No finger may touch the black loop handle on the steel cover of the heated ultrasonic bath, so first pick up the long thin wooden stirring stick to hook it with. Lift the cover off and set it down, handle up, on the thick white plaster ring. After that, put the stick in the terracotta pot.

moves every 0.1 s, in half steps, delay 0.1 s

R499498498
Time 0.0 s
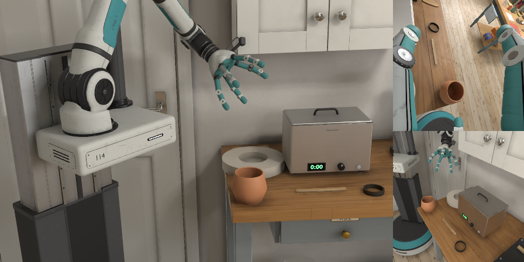C519 R534606662565556449430520432158t500410647i585472647m553573647r447573647l415472647e449508625

R502500495502500499500t500504500i496501500m498497500r502497500l504501500
R506504493507502497500t500507500i493502500m496494500r504494500l507502500
R511508489513506495500t500510500i491503500m494492500r506492500l509503500
R517512484520508491500t500510500i491503500m494492500r506492500l509503500
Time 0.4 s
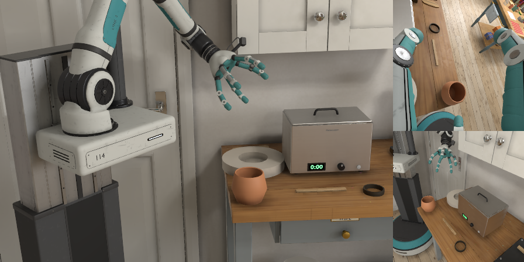C519 R535607661566557451429527435145t500419647i577475647m547565647r453565647l423475647e449508624

R526518480528510490500t500508500i490503500m494492500r506492500l510503500
R533524475536514487500t500506500i490503500m494492500r506492500l510503500
R538528471539516485500t500505500i490504500m494491500r506491500l510504500
R540528470541516485500t500506500i490504500m494491500r506491500l510504500
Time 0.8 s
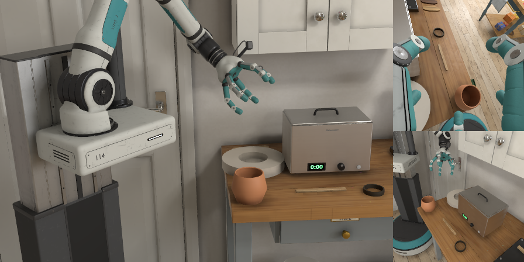C519 R542612657567562459426547451125t500427647i566478647m541556647r459556647l434478647e452507621

R538528473543516484500t500507500i490504500m494491500r506491500l510504500
R538528473543518484500t500508500i490503500m493491500r507491500l511503500
R538528471543518484500t500508500i489503500m493491500r507491500l511503500
R538530471543516484500t500508500i489503500m493491500r507491500l511503500
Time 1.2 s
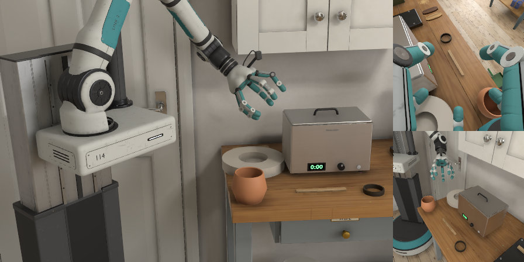C519 R552620651571565472430569484098t500438647i552483647m532544647r468544647l448483647e455507617

R538530471543518484500t500508500i489504500m493491500r507491500l511504500
R538530471542518487500t500508500i489504500m493491500r507491500l511504500
R540532472540520487500t500509500i489504500m493491500r507490500l511504500
R543534473538524488500t500510500i494502500m497495500r503495500l506502500
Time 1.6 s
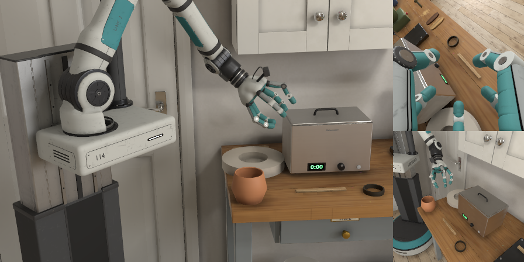C519 R560626646573565481436576513076t500447647i541487647m525535647r475534647l460487647e461509615

R544534477537528491500t500511500i495501500m497496500r503496500l505501500
R545536479534530494500t500511500
R545538483532530499500t500506500
R545538488531530506500t500502499i498501499m499498499r501498499l501501499
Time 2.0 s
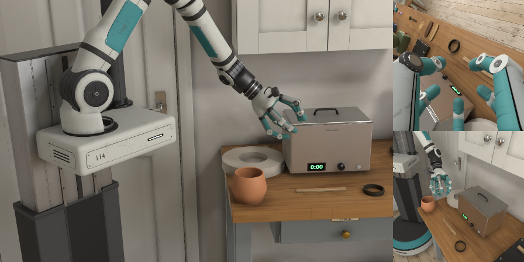C519 R571635641572567482446570546061t500460647i536488647m522531647r478531647l464488647e470515616

R543534488530530514500t500502500i500500499m500499500r500500499
R539532490528530521500t500502500
R536530493527528523500t500502500i501500500l499500500
R535528496525526524500
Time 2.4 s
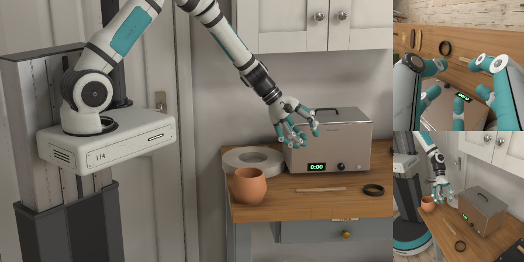C519 R581644639555582483452548574059t500462647i536488646m522530647r478530646l465489646e479521616

R534526494524526525500
R534528494524528525500
R534528494524530525500
R536528493522530526500
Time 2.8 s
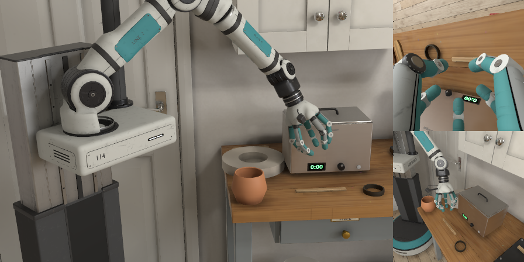C519 R588651638536593488463525589059t500462647i536489646m522530647r478531646l464489646e489530614

R536530493520530526500
R534530494518532527500
R533530495516532528500
R532530493515530526500
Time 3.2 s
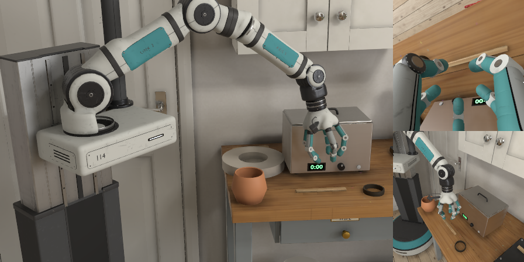C519 R595657637516599494480509598059t500462647i536489646m522530647r478531646l464489646e500546612

R526534495511526521500
R520536496509520516500
R512538497507514510500
R506540498503508507500
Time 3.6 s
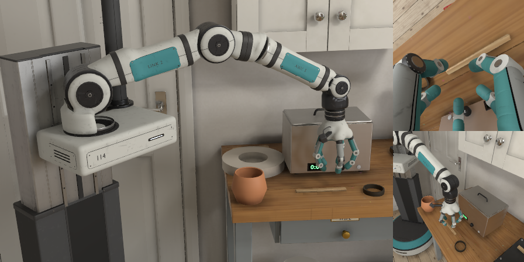C519 R600666637502600500495500600059t500462647i536489646m522530647r478531646l464489646e508564610

R502538499502504504500
R498534501
R497524499
R496514500
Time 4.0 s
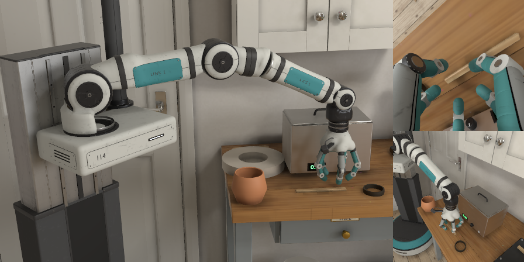C519 R601674637499600500497500600059t500462647i536489646m522530647r478531646l464489646e509573610

R497506499
hold
hold
R496496500
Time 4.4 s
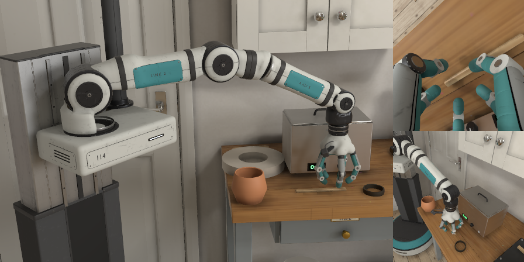C519 R601675637500600500497500600059t500462647i536489646m522530647r478531646l464489646e509574610

hold
R496500502t500504500i497501501m497497500r501498501l503501501
R498508501t500505500i496501501m497496500r502497501l504501501
R498518501i495501500r503496500l504501500
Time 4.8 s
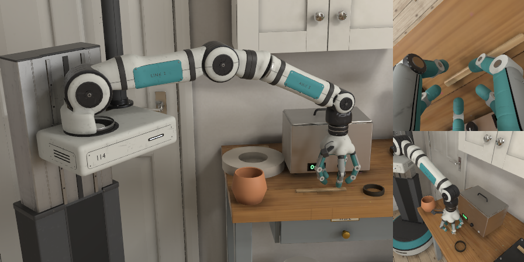C519 R601677637500600500497500600053t500466647i533489647m520527647r479529647l467490647e510575610

R499524503t500503499i496501498m497496498r503497498l504501498
R497526503t500501500i498501500m500499500r501498500l502500500
R496524502
R496520500
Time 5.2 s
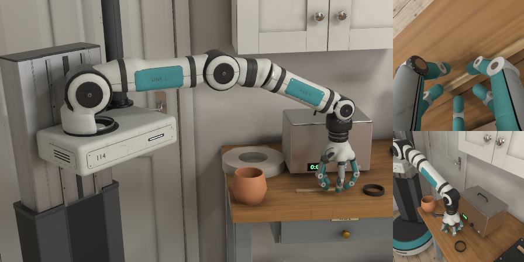C519 R601683637500600500497500600049t500468647i531490647m519526647r481526647l469490647e510581611

R497514499m500501500
R497508499
R495506498l499500500
hold
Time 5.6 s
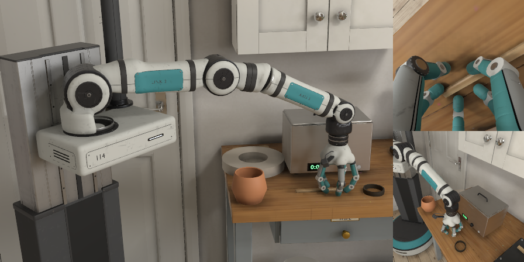C519 R601683637500600500497500600049t500468647i531490647m519526647r481526647l470490647e510583611

Ri500499500
hold
R495504498t500502499i497501499m499498499r502498499l502501499
R495498498t500506498i491503497m495493497r505493497l508503497
R496496495500504500500t500510497i486504495m492488495r509488495l513505495
R496494491500508500500t500510496i485504494m491488494r509488494l514505494
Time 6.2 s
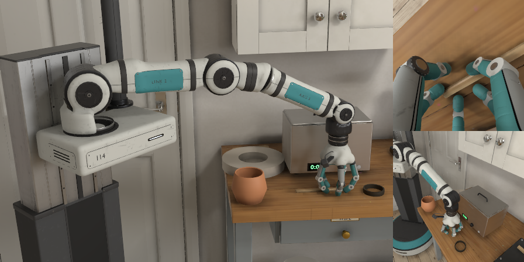C519 R601684637500600500498500600035t500473645i523492644m515520644r485520644l476492644e510582610

R492494482500516500500t500496502i506498503m503504503r497505503l495498503
R489496470500524500500i512497505m507509504r493509504l489497505
R485498459499534498500i513497505m507509505r492510505l488497505
R485498459499534498500i505499501m503504501r497504501l495499501
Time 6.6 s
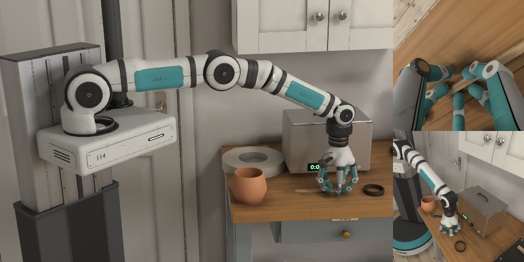C519 R600683631500600500516500599045t500470647i528491647m518525647r482525647l472491647e510576608

R491496478500520500500i501500500m500501500r499500500l499500500
Rm499499500r501499500
R496498502r501499500
Rm500499500
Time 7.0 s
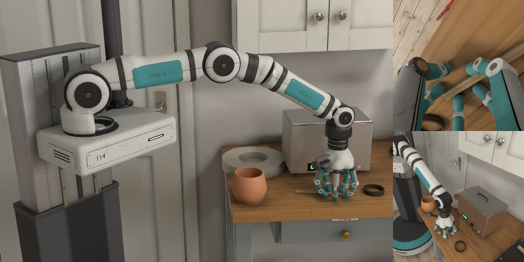C519 R599683628500600500525500597046t500469647i530491647m518525647r482525647l470491647e510573607

hold
R496496495500504500500
R493498490500508500500
R490498482500516500500
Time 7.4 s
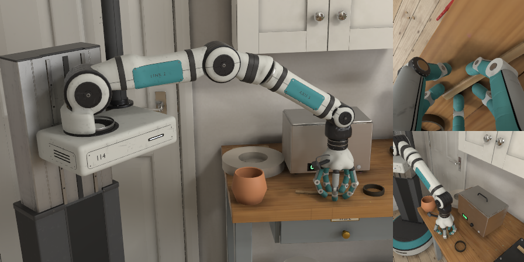C519 R599683628500600500527500596045t500469647i530491647m518524647r482525647l470491647e510573606

R485498474500526500500
R475496463500536500500
R470496454500546500500
R463498455500550500500
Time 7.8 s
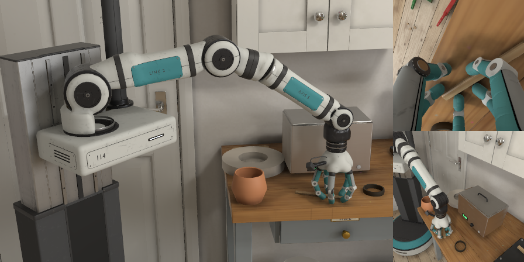C519 R595683621500600500548500588045t500469647i530491647m518524647r482525647l470491647e510565603

R459498454500552500500
R454496459500554500500
R449498463500556500500
R447498468500554500500
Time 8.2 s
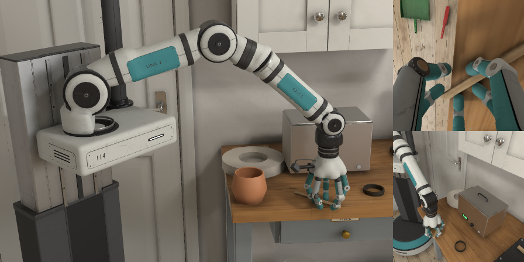C519 R586683611501600501579499561045t500470647i530491647m518524647r482525647l471491647e507554598

R445496473498550501500
R450496480498544501500
R460498487500536500500
R470498491500526500500
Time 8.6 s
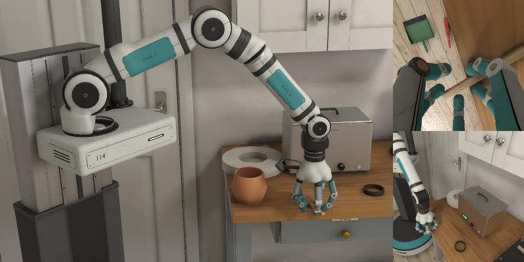C519 R576683606501600500596499529045t500470647i529491647m518524647r482525647l471491647e504546596

R480498493500516500500
R488498497500508500500
hold
hold
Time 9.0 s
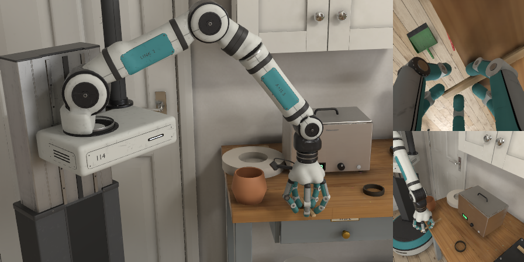C519 R572683605501600500598499518045t500470647i529491647m518524647r482525647l471491647e503545596

hold
hold
hold
R496496500
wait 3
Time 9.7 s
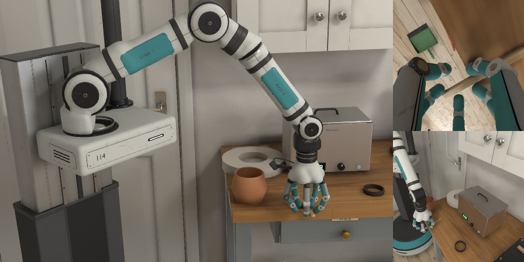C519 R572683605501600500598499518045t500470647i529491647m518524647r482525647l471491647e503544596

R499498498t500498500i502499500m501502500r499501500l498499500
R500500494
R501502491500502500500
R501502491
R501504491500502500500
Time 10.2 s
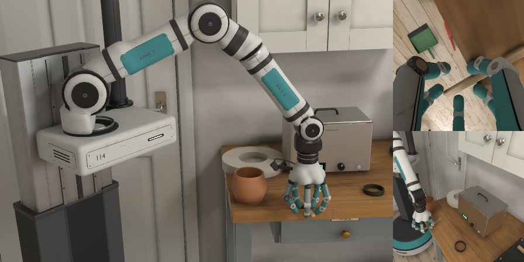C519 R572683604500600500598500517048t500468647i532490647m519526647r481526647l469490647e504545595

R499504492i499500500
R500504494
R498504496t500504500i496501500m498497500r502496500l504501500
Rt500507500i493502500m496494500r504493500l507502500
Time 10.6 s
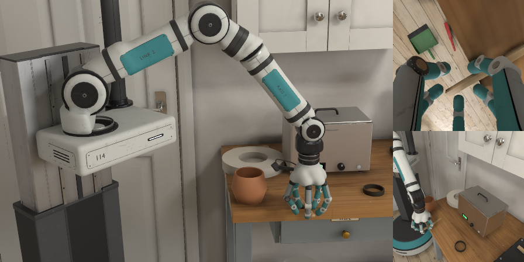C519 R573683603500600501599500517047t500468647i533489646m519526647r482525647l469490647e504545595

Rt500510500i490503500m494492500r506491500l510503500
Rt500511500i489503501m493491500r507491500l511504500
Rt500508500i489503500m494491500r504495499l511504500
Rt500505500i492503500m500500499r500500499l506503499
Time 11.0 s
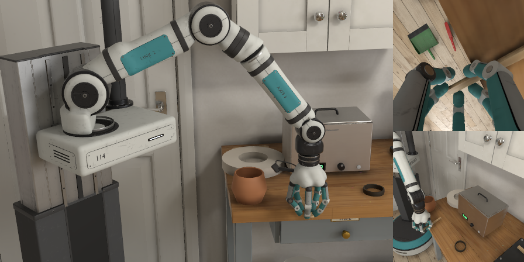C519 R573684602500600500599500517026t500481647i522491648m512518648r488518648l480492648e504546595

Rt500504500i494504499l505503499
Rt500502499i496503498m497494498r502496499l504502498
Rt500506496i491505494m492487494r507489495l510504494
Rt500510494i485507490m488481490r511484491l516506490
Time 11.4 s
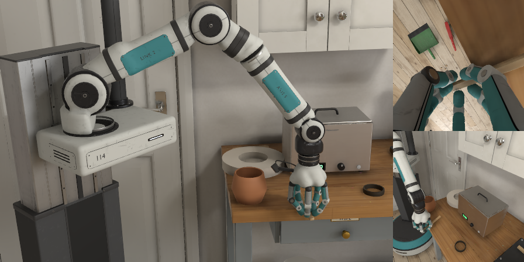C519 R573684602500600500599500517018t500487645i515491645m510517647r490515646l487492645e504546595

Rt500511493i484508489m487480487r512483488l517508488
Rt500506496i489508493m491483490r508487491l512508492
Rt500498501i500505500m498492497r501495498l503506498
Rt500498501r501495498
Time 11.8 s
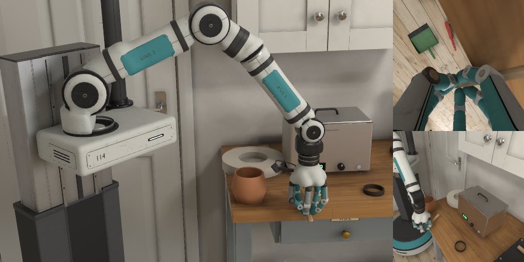C519 R573684602500600500599500517014t500488643i512491644m507516646r492514645l488491645e504546595

Rt500505497i491508494m494485491r506488493l511509493
Rt500510494i485510489m490479486r510483488l517511488
Ri486510490m490480487r509484489l516510489
Rt500508496i487509491m491481488
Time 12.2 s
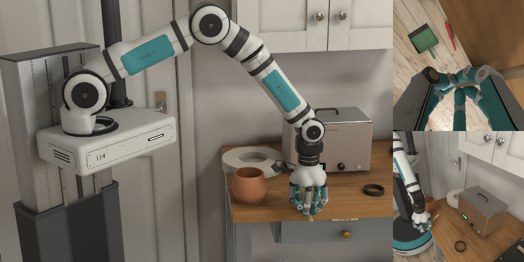C519 R573684602500600500599500517012t500490643i511491644m506515646r493514645l489491645e504546595

Rt500507496l515511489
Ri488509492r508485490
Rt500506496i489509492m492482489r507486490l514510490
Ri489509493m492483490r507486491l513510491
Rt500505497i490509493m493483490
hold
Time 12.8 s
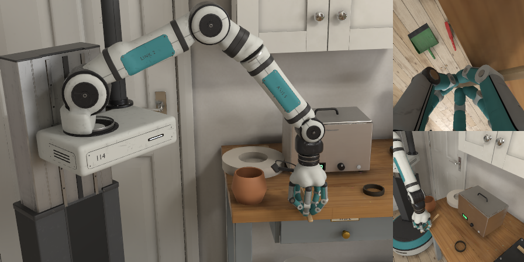C519 R573684602500600500599500517012t500489643i512491644m506515646r493514645l489491645e504546595

Rr507487491
R497498499t500504497i491507494m493485491r506488492l512508492
R498498496t500499500i496505498m497490495r502493496l505505496
R498498494t500493502i504502501m503499499r497500500l496502500
R498498494t500491503i507501502m505501500r495503501l493501501
R498498494t500492503i508501503m506502501r495504502l491501502
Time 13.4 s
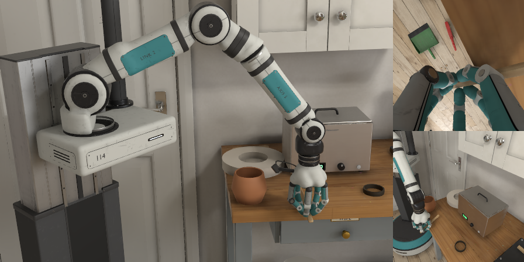C519 R573684601500600500599500517022t500482646i516490645m510518646r490515646l484492646e504546594

R500498494t500494502i509502502m507502501r494505502l490502502
R500498494t500496501i508503501r497504501l494501501
R498498494t500496500i508503500m505503500r498503500l496500500
R496498495i505502500m503502499
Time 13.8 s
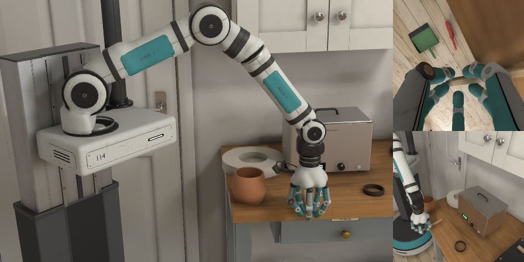C519 R573685600500600500599500517033t500476647i526493647m516520647r486519647l477493647e504546594

R497498497t500495500i506500500m504504499r498504500l496499500
Ri501498500m501502500r498503500
R498498501i499498499m499501500
Rt500498500i499498499m499501500r498502500l497499500
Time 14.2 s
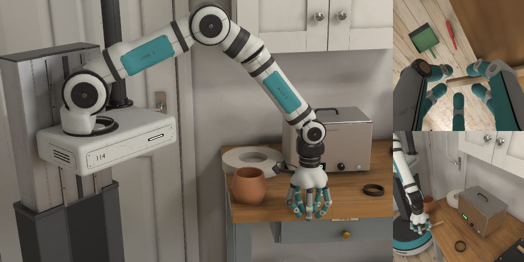C519 R573685600500600500599500517040t500472647i529492647m518523647r484522647l474492647e504546593

Rt500497500i501499500m501502500r498503500l497499500
Rm501502500
hold
hold
hold
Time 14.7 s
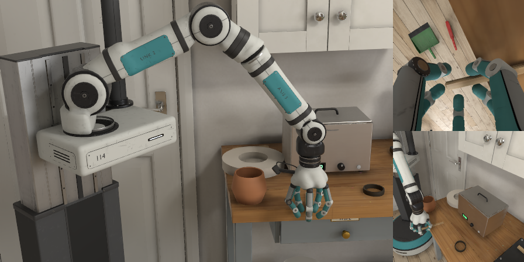C519 R573685600500600500599500517046t500469647i529491647m518525647r482525647l471491647e504546593

R496496500500508500500t500498500i503499500m502502500r498502500l497499500
R493496499500516500500
R493494499500522500500t500498500m501502500l498499500
R491492499500528500500
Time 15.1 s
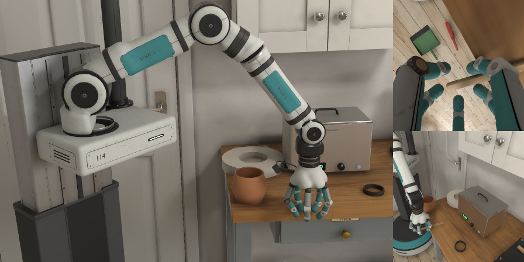C519 R572684600500600500600500506050t500467647i532490647m520526647r480527647l468490647e504545593

R491492499500532500500
R492494501500530500500
R492496508500522500500
R495496515500514500500t500502500i498500500m499499500r501499500l501500500
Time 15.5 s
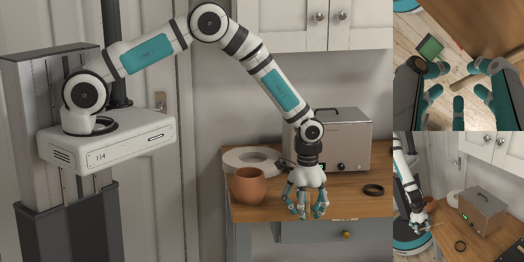C519 R571683601500600500599500485051t500467647i532490647m519527647r480527647l468490647e503544594

R503496518500508500500t500504498i495502498m497496498r503496498l505502498
R507496517t500501500i498500500m499499500r501499500l501500500
R512498508
R518498501500496500500m501501501
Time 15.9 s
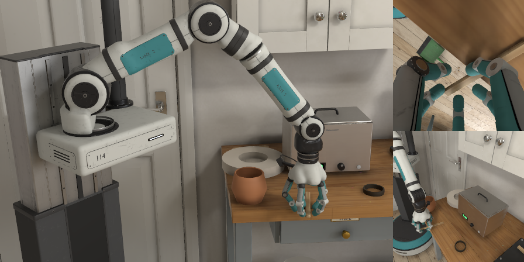C519 R574683604500600500598500482047t500468647i530490647m518526646r481526646l470490647e504545595

R518498497500488500500i501500500
R514498496499480498500
R509498496500474500500
R510496498502470499500
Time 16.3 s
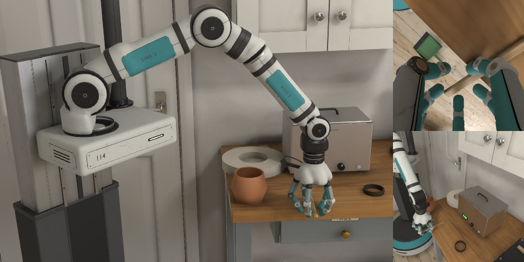C519 R577683603500600500600500498048t500468647i530490647m519526647r481526647l470490647e505548595

R508496499502468499500
R508498499499468498500
R506498500499474498500
R504498500500482500500
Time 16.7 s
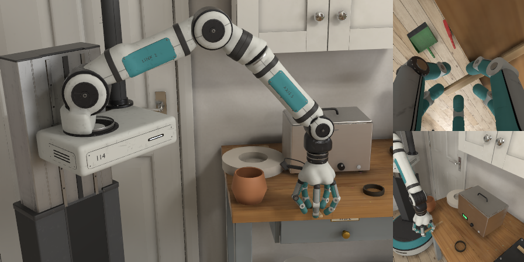C519 R580683603500600500598500520048t500468647i530490647m519526647r481526647l470490647e506549595

hold
R498498501500498500500
hold
hold
R495498493500502500500t500499500i501500500m501501500
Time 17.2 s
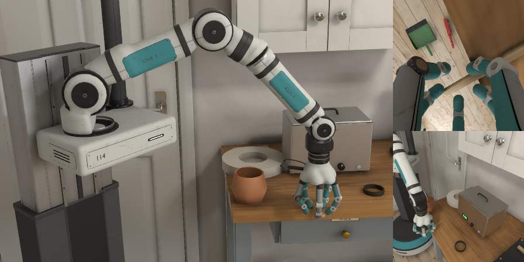C519 R580683603500600500598500522048t500468647i530490647m519526647r481526647l470490647e506550595

R495498489500504500500
R496500491
R497502493
R498502496
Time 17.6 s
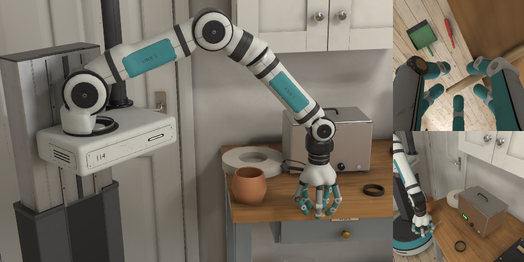C519 R579684601500600500598500520049t500467647i531490647m519527647r481526647l470490647e506550594

R499502498
hold
hold
Rt500502500i498500500m499499500r501499500l502501500
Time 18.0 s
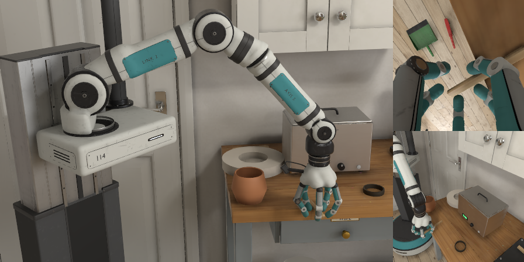C519 R580684601500600500598500520049t500467647i531490647m519527647r481526647l470490647e506550594

R496498502t500506500i495501500m497496500r503496500l505502500
Rt500509500i492503500m495493500r505493500l508503500
Rt500510500i490503500m494491500r506491500l510503500
Rt500511500i489504500m493490500r507490500l511504500
Rt500506500i495502500m496495500r500500499l506502500
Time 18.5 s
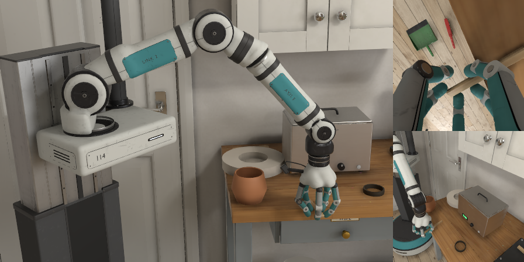C519 R579685601500600500598500520031t500478647i523492647m515520647r486519647l478492647e506550594

Rt500505500i494503499m500500499r499501499l506503499
Rt500502499i496503498m497494497r504493497l505504497
Rt500507496i489505494m492488493r509486494l511506493
Rt500511493i483507489m488481489r513480489l517508489
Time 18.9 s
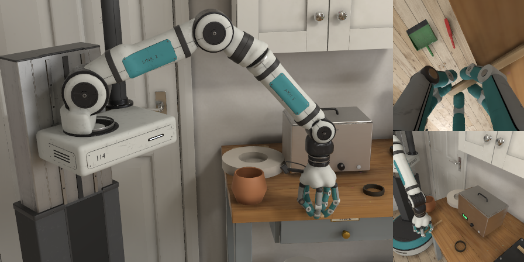C519 R579684601500600500598500520025t500484646i517492647m512519647r488519647l484492647e506550594

Rt500512492i481509487m486479486r514479486l519510487
Rt500507495i487509491m490483489r510483489l514510490
Rt500505497i490509493m494486491r506485491l511509492
Rt500509494i484511488m490480486r509479486l517511487
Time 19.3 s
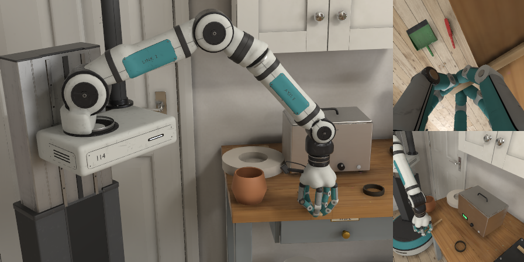C519 R579685601500600500598500520013t500489643i511491644m507515645r494516645l489491644e506550594

Rt500510494i483511488l518512487
hold
Rr509479486
hold
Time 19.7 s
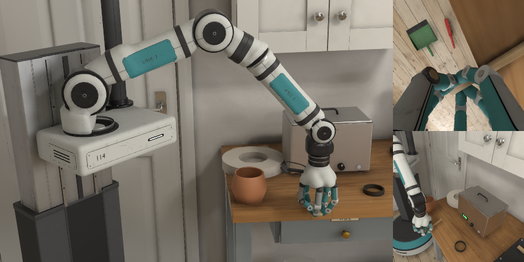C519 R579684601500600500598500520012t500490642i511491643m507515645r494515645l489491644e506550594

Ri484511488m491480486l517512487
Rt500512493i481512485m489477483r511476483l520513484
Rt500515490i477514481m486473479r513472478l524515480
Rt500515489i476514480m486473478r514471477l525515479
hold
Rm486472478r513471477
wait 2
R497490499m487472478
R498482501
R496468506499504498500
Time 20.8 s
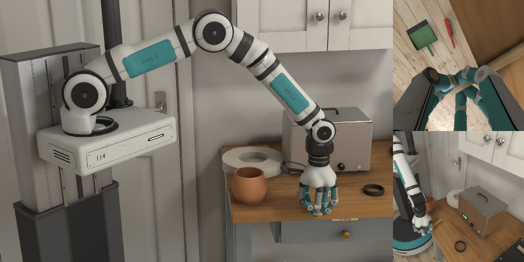C519 R580683601500600500598500520012t500491642i510491643m506515645r494515645l490492644e506549594

R495454515499508498500
R494436526500514496500
R494424537500522496500
R492418547502526495500r512471477
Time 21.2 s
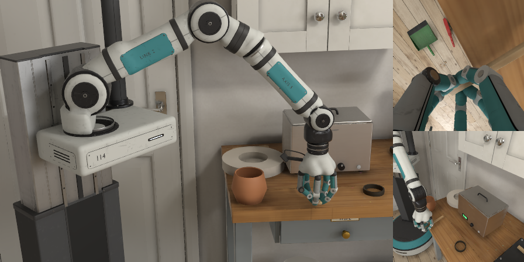C519 R579672605503600500599497512012t500491642i510491643m506515645r494515645l490492644e501540596

R491416551501528493500
R493414555501530493500
R493416555500532494500
R493416555500532494500r512470477
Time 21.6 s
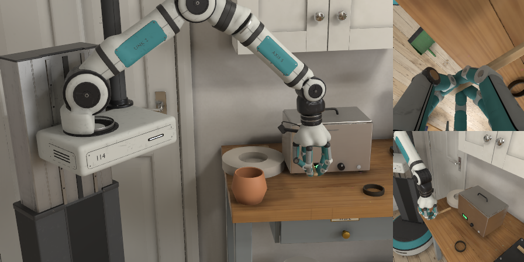C519 R578652618508600499599492486012t500491642i510491643m506515645r494515645l490492644e492529601

R492418553501530493500
R492424547501526493500
R494436542500522496500i477515480m488472478
R495454530501516497500
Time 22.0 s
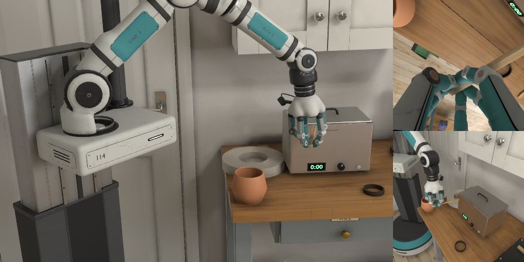C519 R577637628513599497594487468012t500491642i510491643m506515645r494515645l490491644e485522605

R496472517501510497500l524516479
R496486506
Rr511470477
Rm488471478
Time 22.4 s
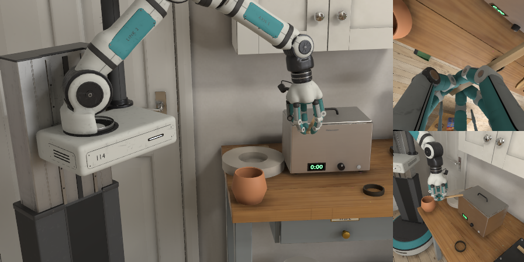C519 R577632632514599497591486462012t500491642i510491643m506515645r494515645l490492644e483521605

hold
R499498503
R502500510
R507500521499500498500
R515502539497500499500
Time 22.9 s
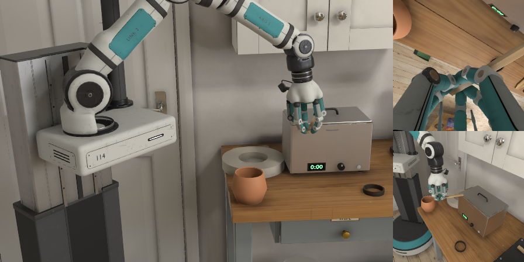C519 R578632634514599497591486462012t500491642i510491643m506515645r494515645l490492644e484522606

R521506554496500500500
R523508560496500500500r511469477
R522510558496500500500
R521512554496500500500
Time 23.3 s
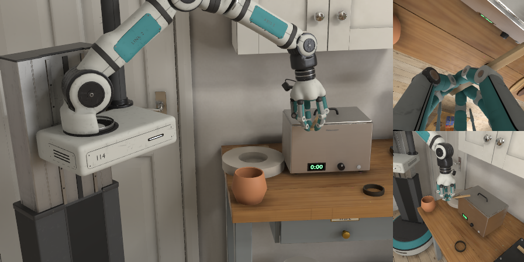C519 R583634645514599494591485462012t500491642i510491643m506515645r494515645l490492644e489530614

R519512551494500500500
R517508545
R516504543r510469477
R514500538
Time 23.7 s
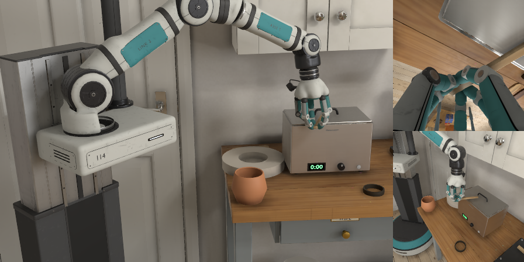C519 R589637657513599490592484463012t500491642i510491643m506515645r494515645l490491644e494540620

R513498536m489471478
R513498536
R512498534
R512498534502500499500
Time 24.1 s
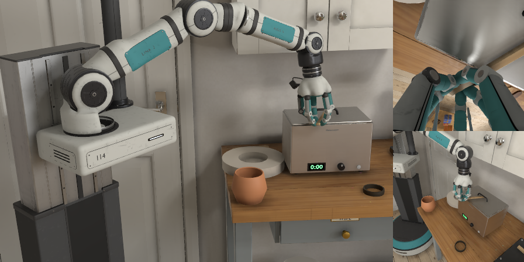C519 R592637664513599490592484463012t500491642i510491643m506515645r494515645l490491644e496549624

R512498534
R510498535504500498500
R509498531
R507498521
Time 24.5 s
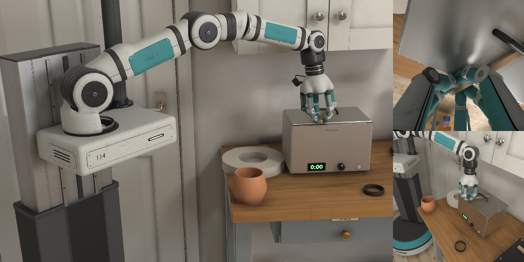C519 R595637673513599492591485463012t500491642i510491643m506515645r494515645l490491644e499558628

R504498514501500497500
hold
Rm490470478
hold
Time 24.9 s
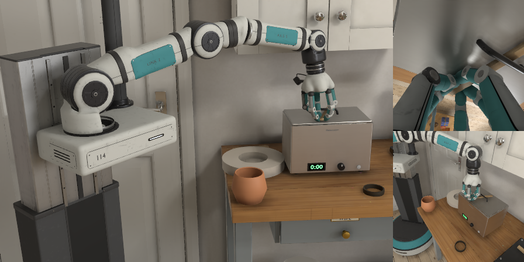C519 R596637675514599492591484462012t500491642i510491643m507515645r494515645l490491644e499561629

hold
Rm489470477
Rr509468477
hold
R497498497
Ri477516480l524517479
hold
Rm490470477
hold
R496498502502500499500
R497498503
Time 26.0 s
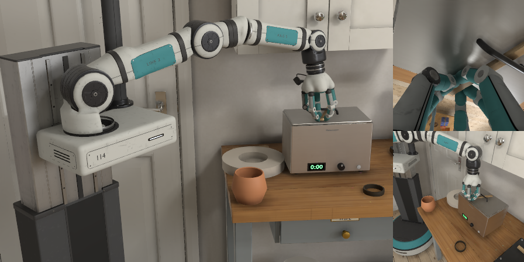C519 R596637675514599493591484462012t500491642i510491643m507515645r494515645l490491644e499561629

R499498507504500498500
R499498509
R499498507504500498500
R498498505
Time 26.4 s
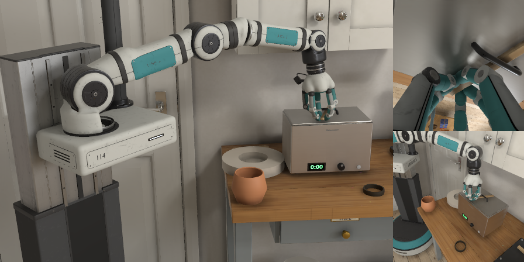C519 R597637677515599495591484462012t500491642i510491643m507515645r494515645l490491644e499563629

R496494502504500498500
R496494500506500498500
R495490498507500497500
R495490498509500496500
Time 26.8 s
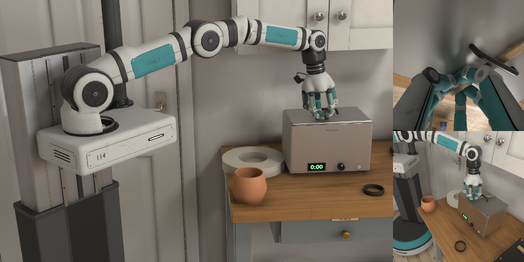C519 R597636677517599499591484461012t500491642i510491643m507514645r494515645l490491644e499559628

R496484495511500495500
R498482494511500495500
R497478493r508468477
R497474493506500498500
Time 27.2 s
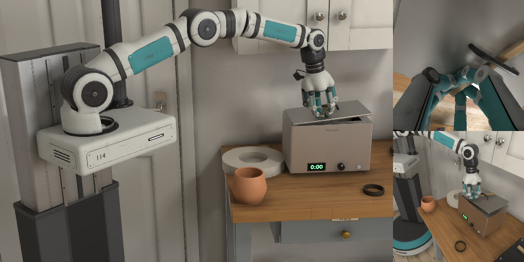C519 R597633676519598504591484460012t500491642i510491643m507514645r494515645l490491644e497552626

R497472493
R496472491504500498500
R495478493504500498500
R497486497m490469477
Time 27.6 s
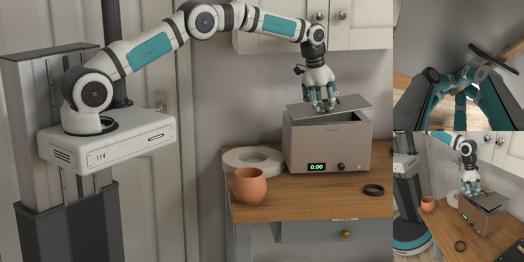C519 R597628675520598507590484460012t500491642i510491643m507514645r494515645l490491644e496547624

R497492499
hold
hold
R490496498
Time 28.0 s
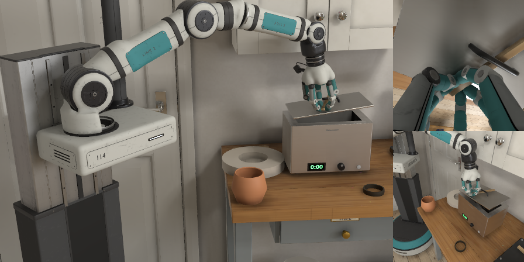C519 R597628675520598507590485460012t500491642i510491643m507514645r494515645l490491644e496547624

R482496499
R470496500502498499500
R459496500r508467477
R444496500503500501500
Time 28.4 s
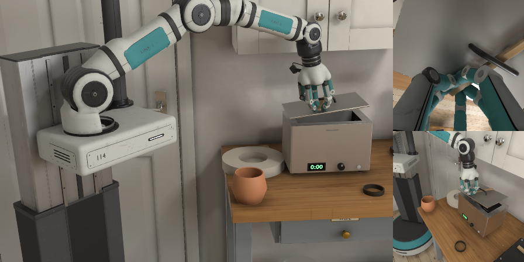C519 R590628675520598508591485461012t500491642i510491643m507514645r494515645l490491644e492540623

R434496502
R425494501501500502500i477517480
R420496501502500504500
R418496502m491469477
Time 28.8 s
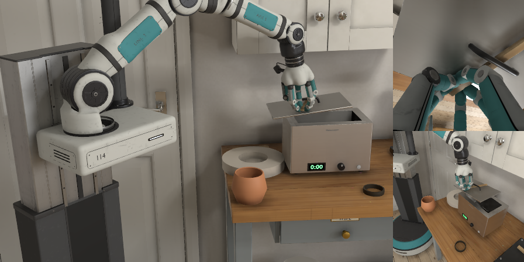C519 R574628676518598508591487460011t500491642i510491643m507514645r494515645l490491644e483528621

R420496501502500504500
R418496502
R418498500502500504500
R418498502
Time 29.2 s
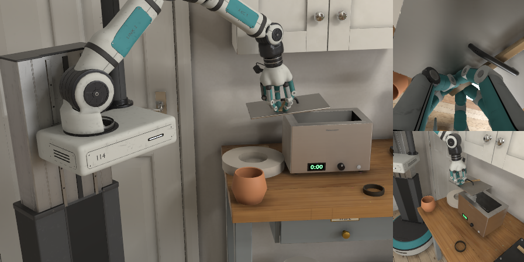C519 R556628677516598509591489460011t500491642i510491643m507514645r494515645l490491644e473518619

R420496501
R420496501502498504500
R420498501r507467477
R422500500503500503500
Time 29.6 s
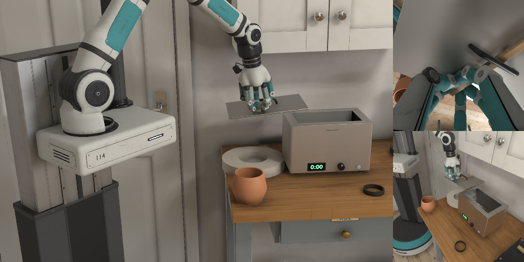C519 R539628678515598510592490461011t500491642i510491643m507514645r494515645l490491644e464511617

R426502501
R436512499502500504500
R449522498
R462532499
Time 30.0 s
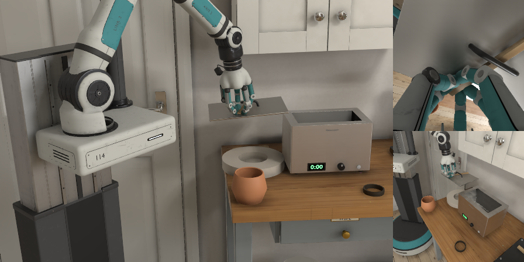C519 R527631678513599511592492461011t500491642i510491643m507514645r494515645l490491644e458508616

R476542499
R488552498
R497558497l523518479
R501562497
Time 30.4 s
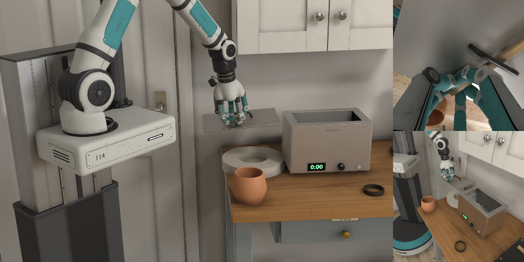C519 R524645678512599510592493461011t500491642i510491643m507514645r494515645l490491644e461511620

R506562498
R506558500
R506554500
R508548499m491469476
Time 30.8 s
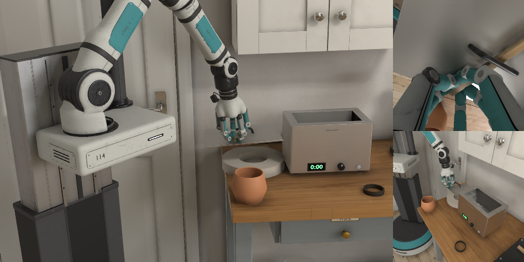C519 R525657678512599510592493461011t500491642i510491643m507514645r494515645l490491644e468518626

R510542498
R510534498
R507530497
R506524498500500500500i477517479
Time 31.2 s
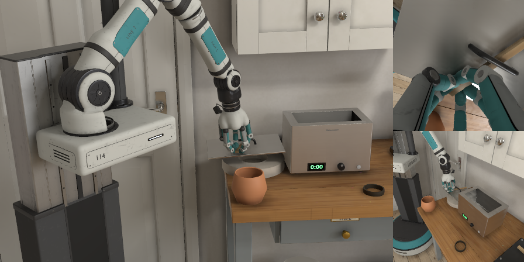C519 R527666678512599510592493461011t500491642i510491643m507514645r494515645l490491644e472523629

R506520498498500501500
R504516498496500502500
R502514499496500502500
R500512500494500502500
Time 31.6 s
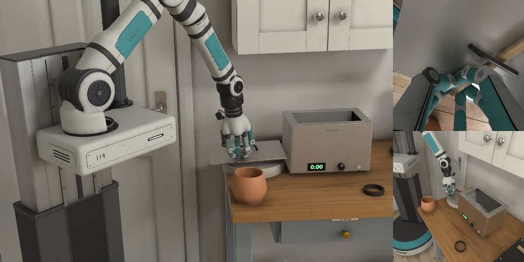C519 R529671678511599507592493461011t500491642i510491643m507514645r494515645l490491644e475527631

R500508500493500503500
R500506500491500504500
R497506499491500504500
R498504501492500501500
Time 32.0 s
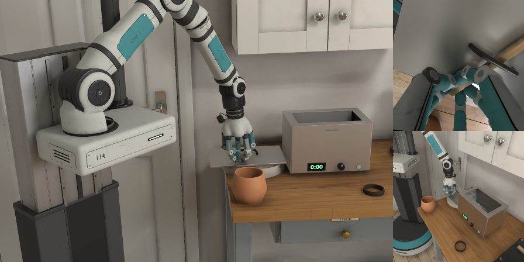C519 R529673678507600500592493461011t500491642i510491643m507514645r494515645l490491644e476530634

R500502500493500503500
R499500498494500502500
hold
hold
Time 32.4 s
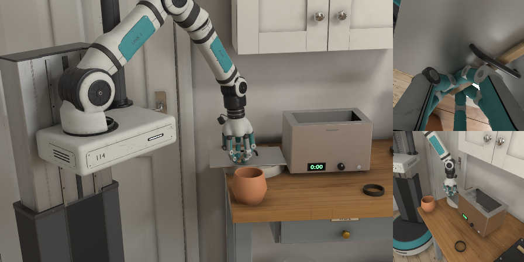C519 R529673678506600496592493462011t500491642i510491643m507514645r494515645l490491644e477532635

hold
R496498495r506466476
R493498490m491468476
R488498481
R482498473498500501500
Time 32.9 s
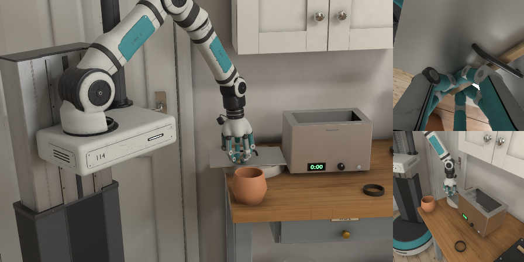C519 R528673677506600496592493462011t500491642i510491643m507514645r493514645l490491644e476531634

R477498466
R475496463496500502500
R475492461494500502500
R477488460493500503500
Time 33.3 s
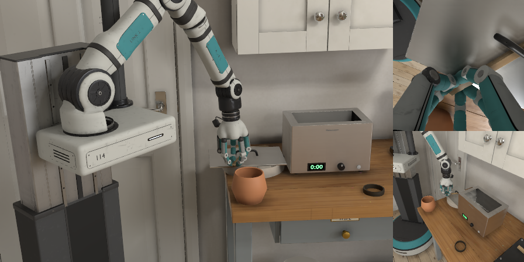C519 R522672668505600493592493462011t500491642i510491643m507514645r493514645l490491644e475527632

R476486458491500504500
R475482456489500505500
R475478456489500505500
R479470461489500505500
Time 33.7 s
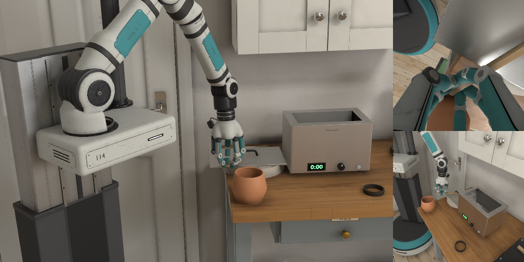C519 R517669659502599486592493463011t500491642i510491643m507514645r493514645l490491644e472523629

R484458468489500505500
R489446474491500504500
R496438480494494500500
R503434481495488498500
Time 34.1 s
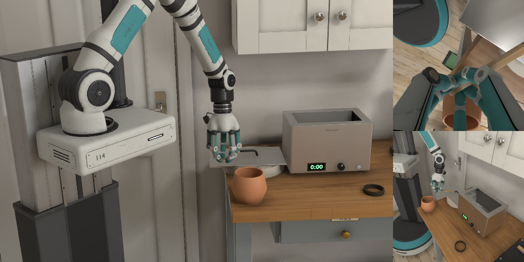C519 R514660654500598480593493464011t500491642i510491643m507514645r493514645l490491644e467516623

R512436477497476493500
R521440474500466489500
R526444469498460486500
R530446468495454483500m492468476
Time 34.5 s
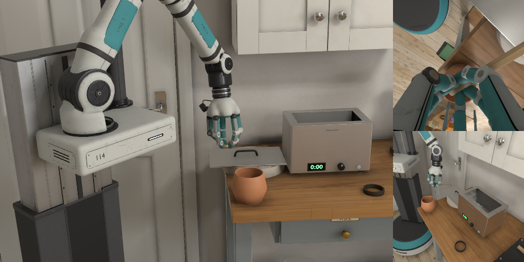C519 R518646649511597480598486484011t500491642i510491643m507514645r493514645l490491644e459508615

R532448467491452480500l523519479
R532450467489454479500
R532450467487454479500
R532452467483454479500
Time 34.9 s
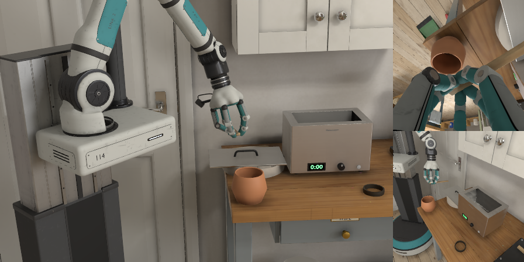C519 R527633641534592482592471525011t500491642i510491643m507514645r493514645l490491644e450502607

R532462467478458479500
R532474469475460478500i478518480
R532486467472460479500
R532494467468460481500
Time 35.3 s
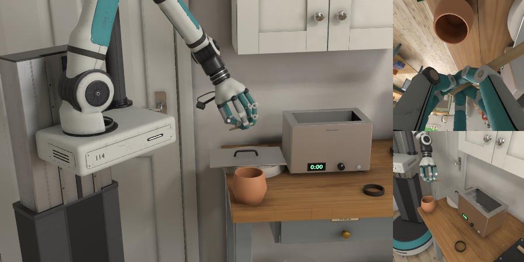C519 R534627635552583480576465554011t500491642i510491643m507514645r493514645l490491644e447500604

R532500469465464480500
R532504469463466479500
R532504469459468480500
R530502468457470481500
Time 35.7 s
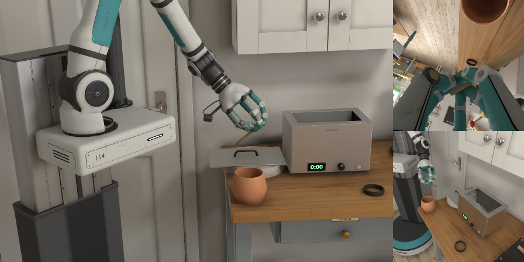C519 R542627628569569476553475581011t500491642i510491643m507514645r493514645l490491644e452502606

R527502471460474482500
R524502475465480484500
R517502480474486489500
R510502487482492494500
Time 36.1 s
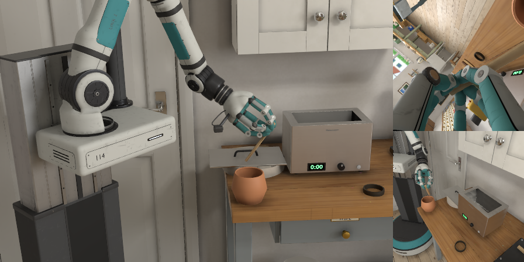C519 R548628622580553473535495594011t500491642i510491643m507514645r493514645l490491644e458506610

R501500493492496497500
R499498498
hold
hold
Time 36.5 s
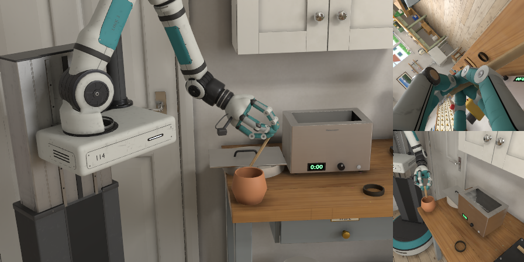C519 R549628621582550472532500595011t500491642i510491643m507514645r493514645l490491644e459506610

hold
hold
R499500498
R501500497
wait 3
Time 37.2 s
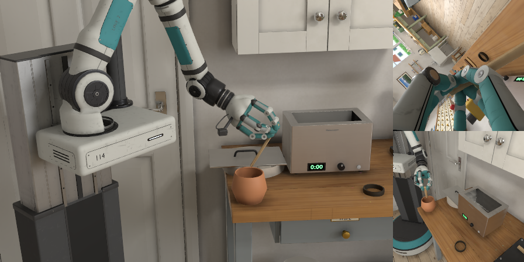C519 R550628621582550472532500595011t500491642i510491643m507514645r493514645l490491644e459507611

R495506498
R493516499
R492530501
R491542504
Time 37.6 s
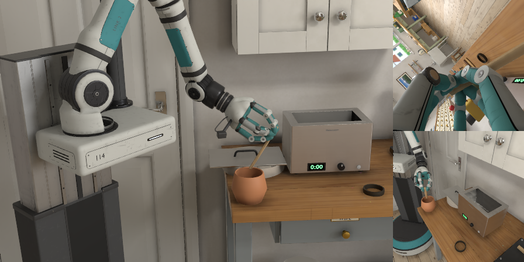C519 R549633621582550472532500595011t500491642i510491643m507514645r493514645l490491644e462508613

R486550504
R486554502
R486552502
R486550504
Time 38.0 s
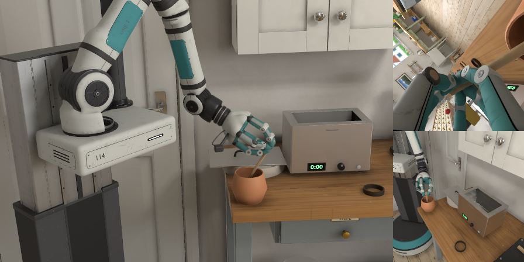C519 R546644622582550472532500595011t500491642i510491643m507514645r493514645l490491644e469516620

R488542503
R490536502
R492526501
R494516500
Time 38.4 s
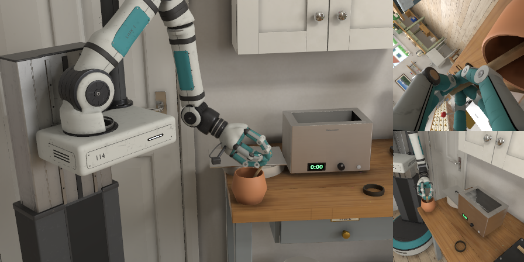C519 R544652623582550472532500595011t500491642i510491643m507514645r493514645l490491644e474522625

R495510498
R497506499l522520479
hold
Rt500511493i481510486m491475482r508473482l519512486
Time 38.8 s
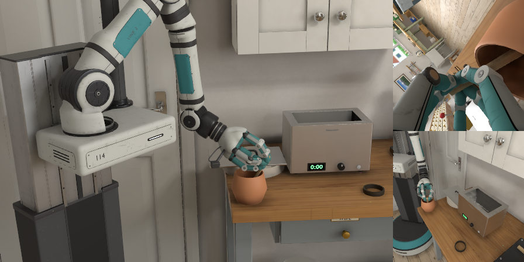C519 R544654623582550472532500595011t500491642i510491643m507514645r493515645l490491644e475523626

Rt500504498i494505496m497491496r503491496l507505496
Rt500499500i500501500m501500500r499500500l500501500
Ri500501500m501500500r499500500l500501500
Rt500500499i500501499m501500499r499500499l500501499
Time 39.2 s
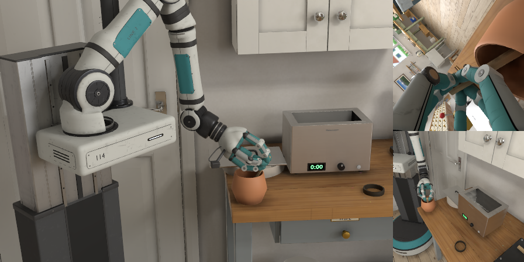C519 R544654623582550472532500595016t500488643i513490644m508517646r493517646l488490645e475523626

Rt500500499i500501499l500501499
Rt500498499i502500499m502501499r498501499l498500499
Rt500492501i507500500m505504500r494504500l493500500
Rt500488503i510500502m509507501r491506501l490500501
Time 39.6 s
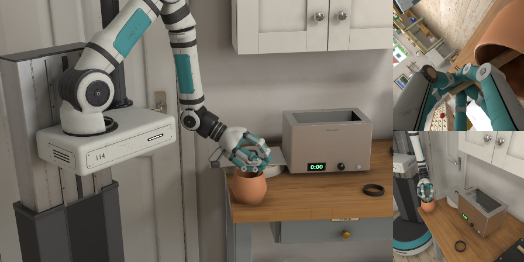C519 R544654623582550472532500595022t500485642i515489644m510518645r491519645l485490644e475523626

Rt500488503i511502502r491505501l489501502
Rt500492503i507502502m504502501r496503501
Ri504501501r499500500l496501501
Rt500498501
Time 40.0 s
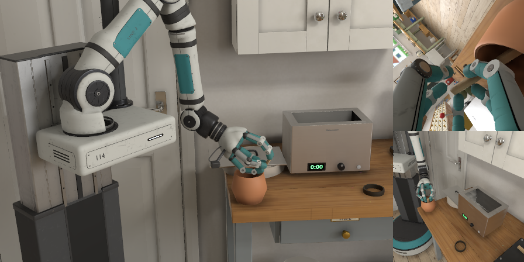C519 R544654623582550472532500595040t500473647i526491646m517523646r483523646l474491646e475523626

hold
Rl499500500
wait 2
R495496498t500496500i504499500m502503500r498503500l496499500
R491492499t500495500i505499500m503504500l495499500
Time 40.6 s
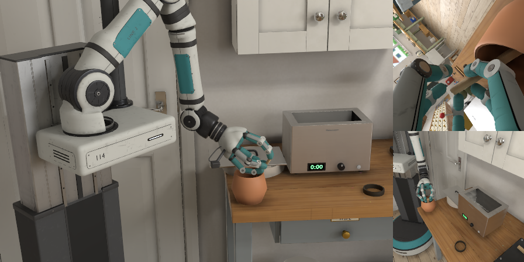C519 R544654623582550472532500595040t500472647i526491646m517523646r483523646l473491646e474523626

R486486504l496499500
R481480506t500499500m501501500l499500500
R478472505t500497500i504499500m502503500r497503500l497499500
R482462503t500493500i507498500m504505500r496506500l493498500
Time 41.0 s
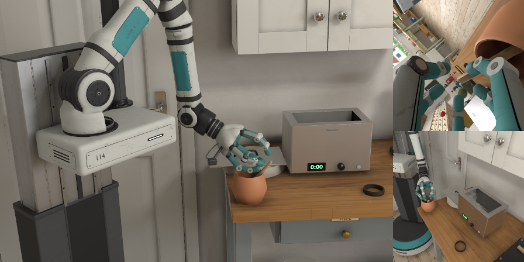C519 R541650624582550472532500595048t500468647i531490646m519526646r481526646l469490646e470519626

R484448503t500492500i508498500m505507500r495507500l492497500
R487434501
R489424500
R490420502
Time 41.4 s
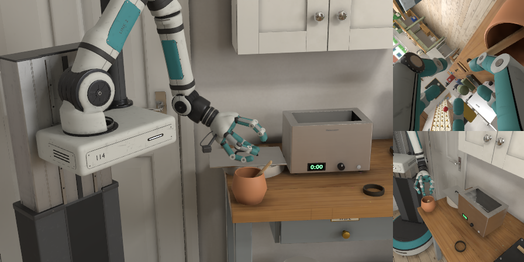C519 R537636625582550472532500595065t500459647i539488646m524533646r476533646l462487646e459509618

R490424502
R492430501
R496448500
R497466499
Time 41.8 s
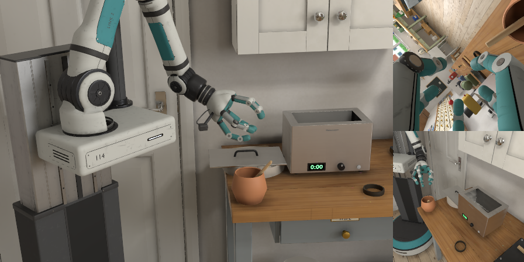C519 R536621626582550472532499595066t500459647i539488646m524533646r476533646l461487646e447501608

R497484499
hold
hold
hold
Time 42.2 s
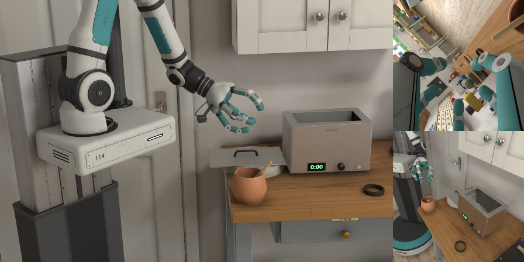C519 R535619626582550472532500595066t500459647i539488646m524533646r476533646l461487646e446501607

hold
hold
hold
R499498498
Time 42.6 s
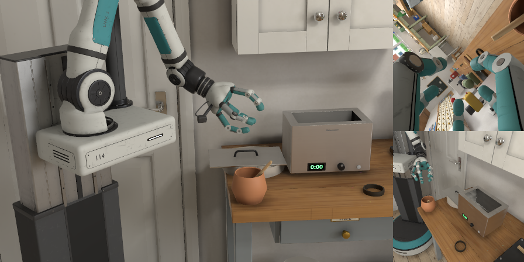C519 R535619626582550472532500595066t500459647i539488646m524533646r476533646l461487646e446501607

hold
hold
hold
hold
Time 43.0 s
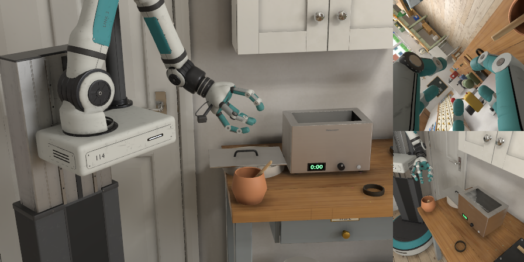C519 R535619626582550472532500595066t500459647i539488646m524533646r476533646l461487646e446501607

done
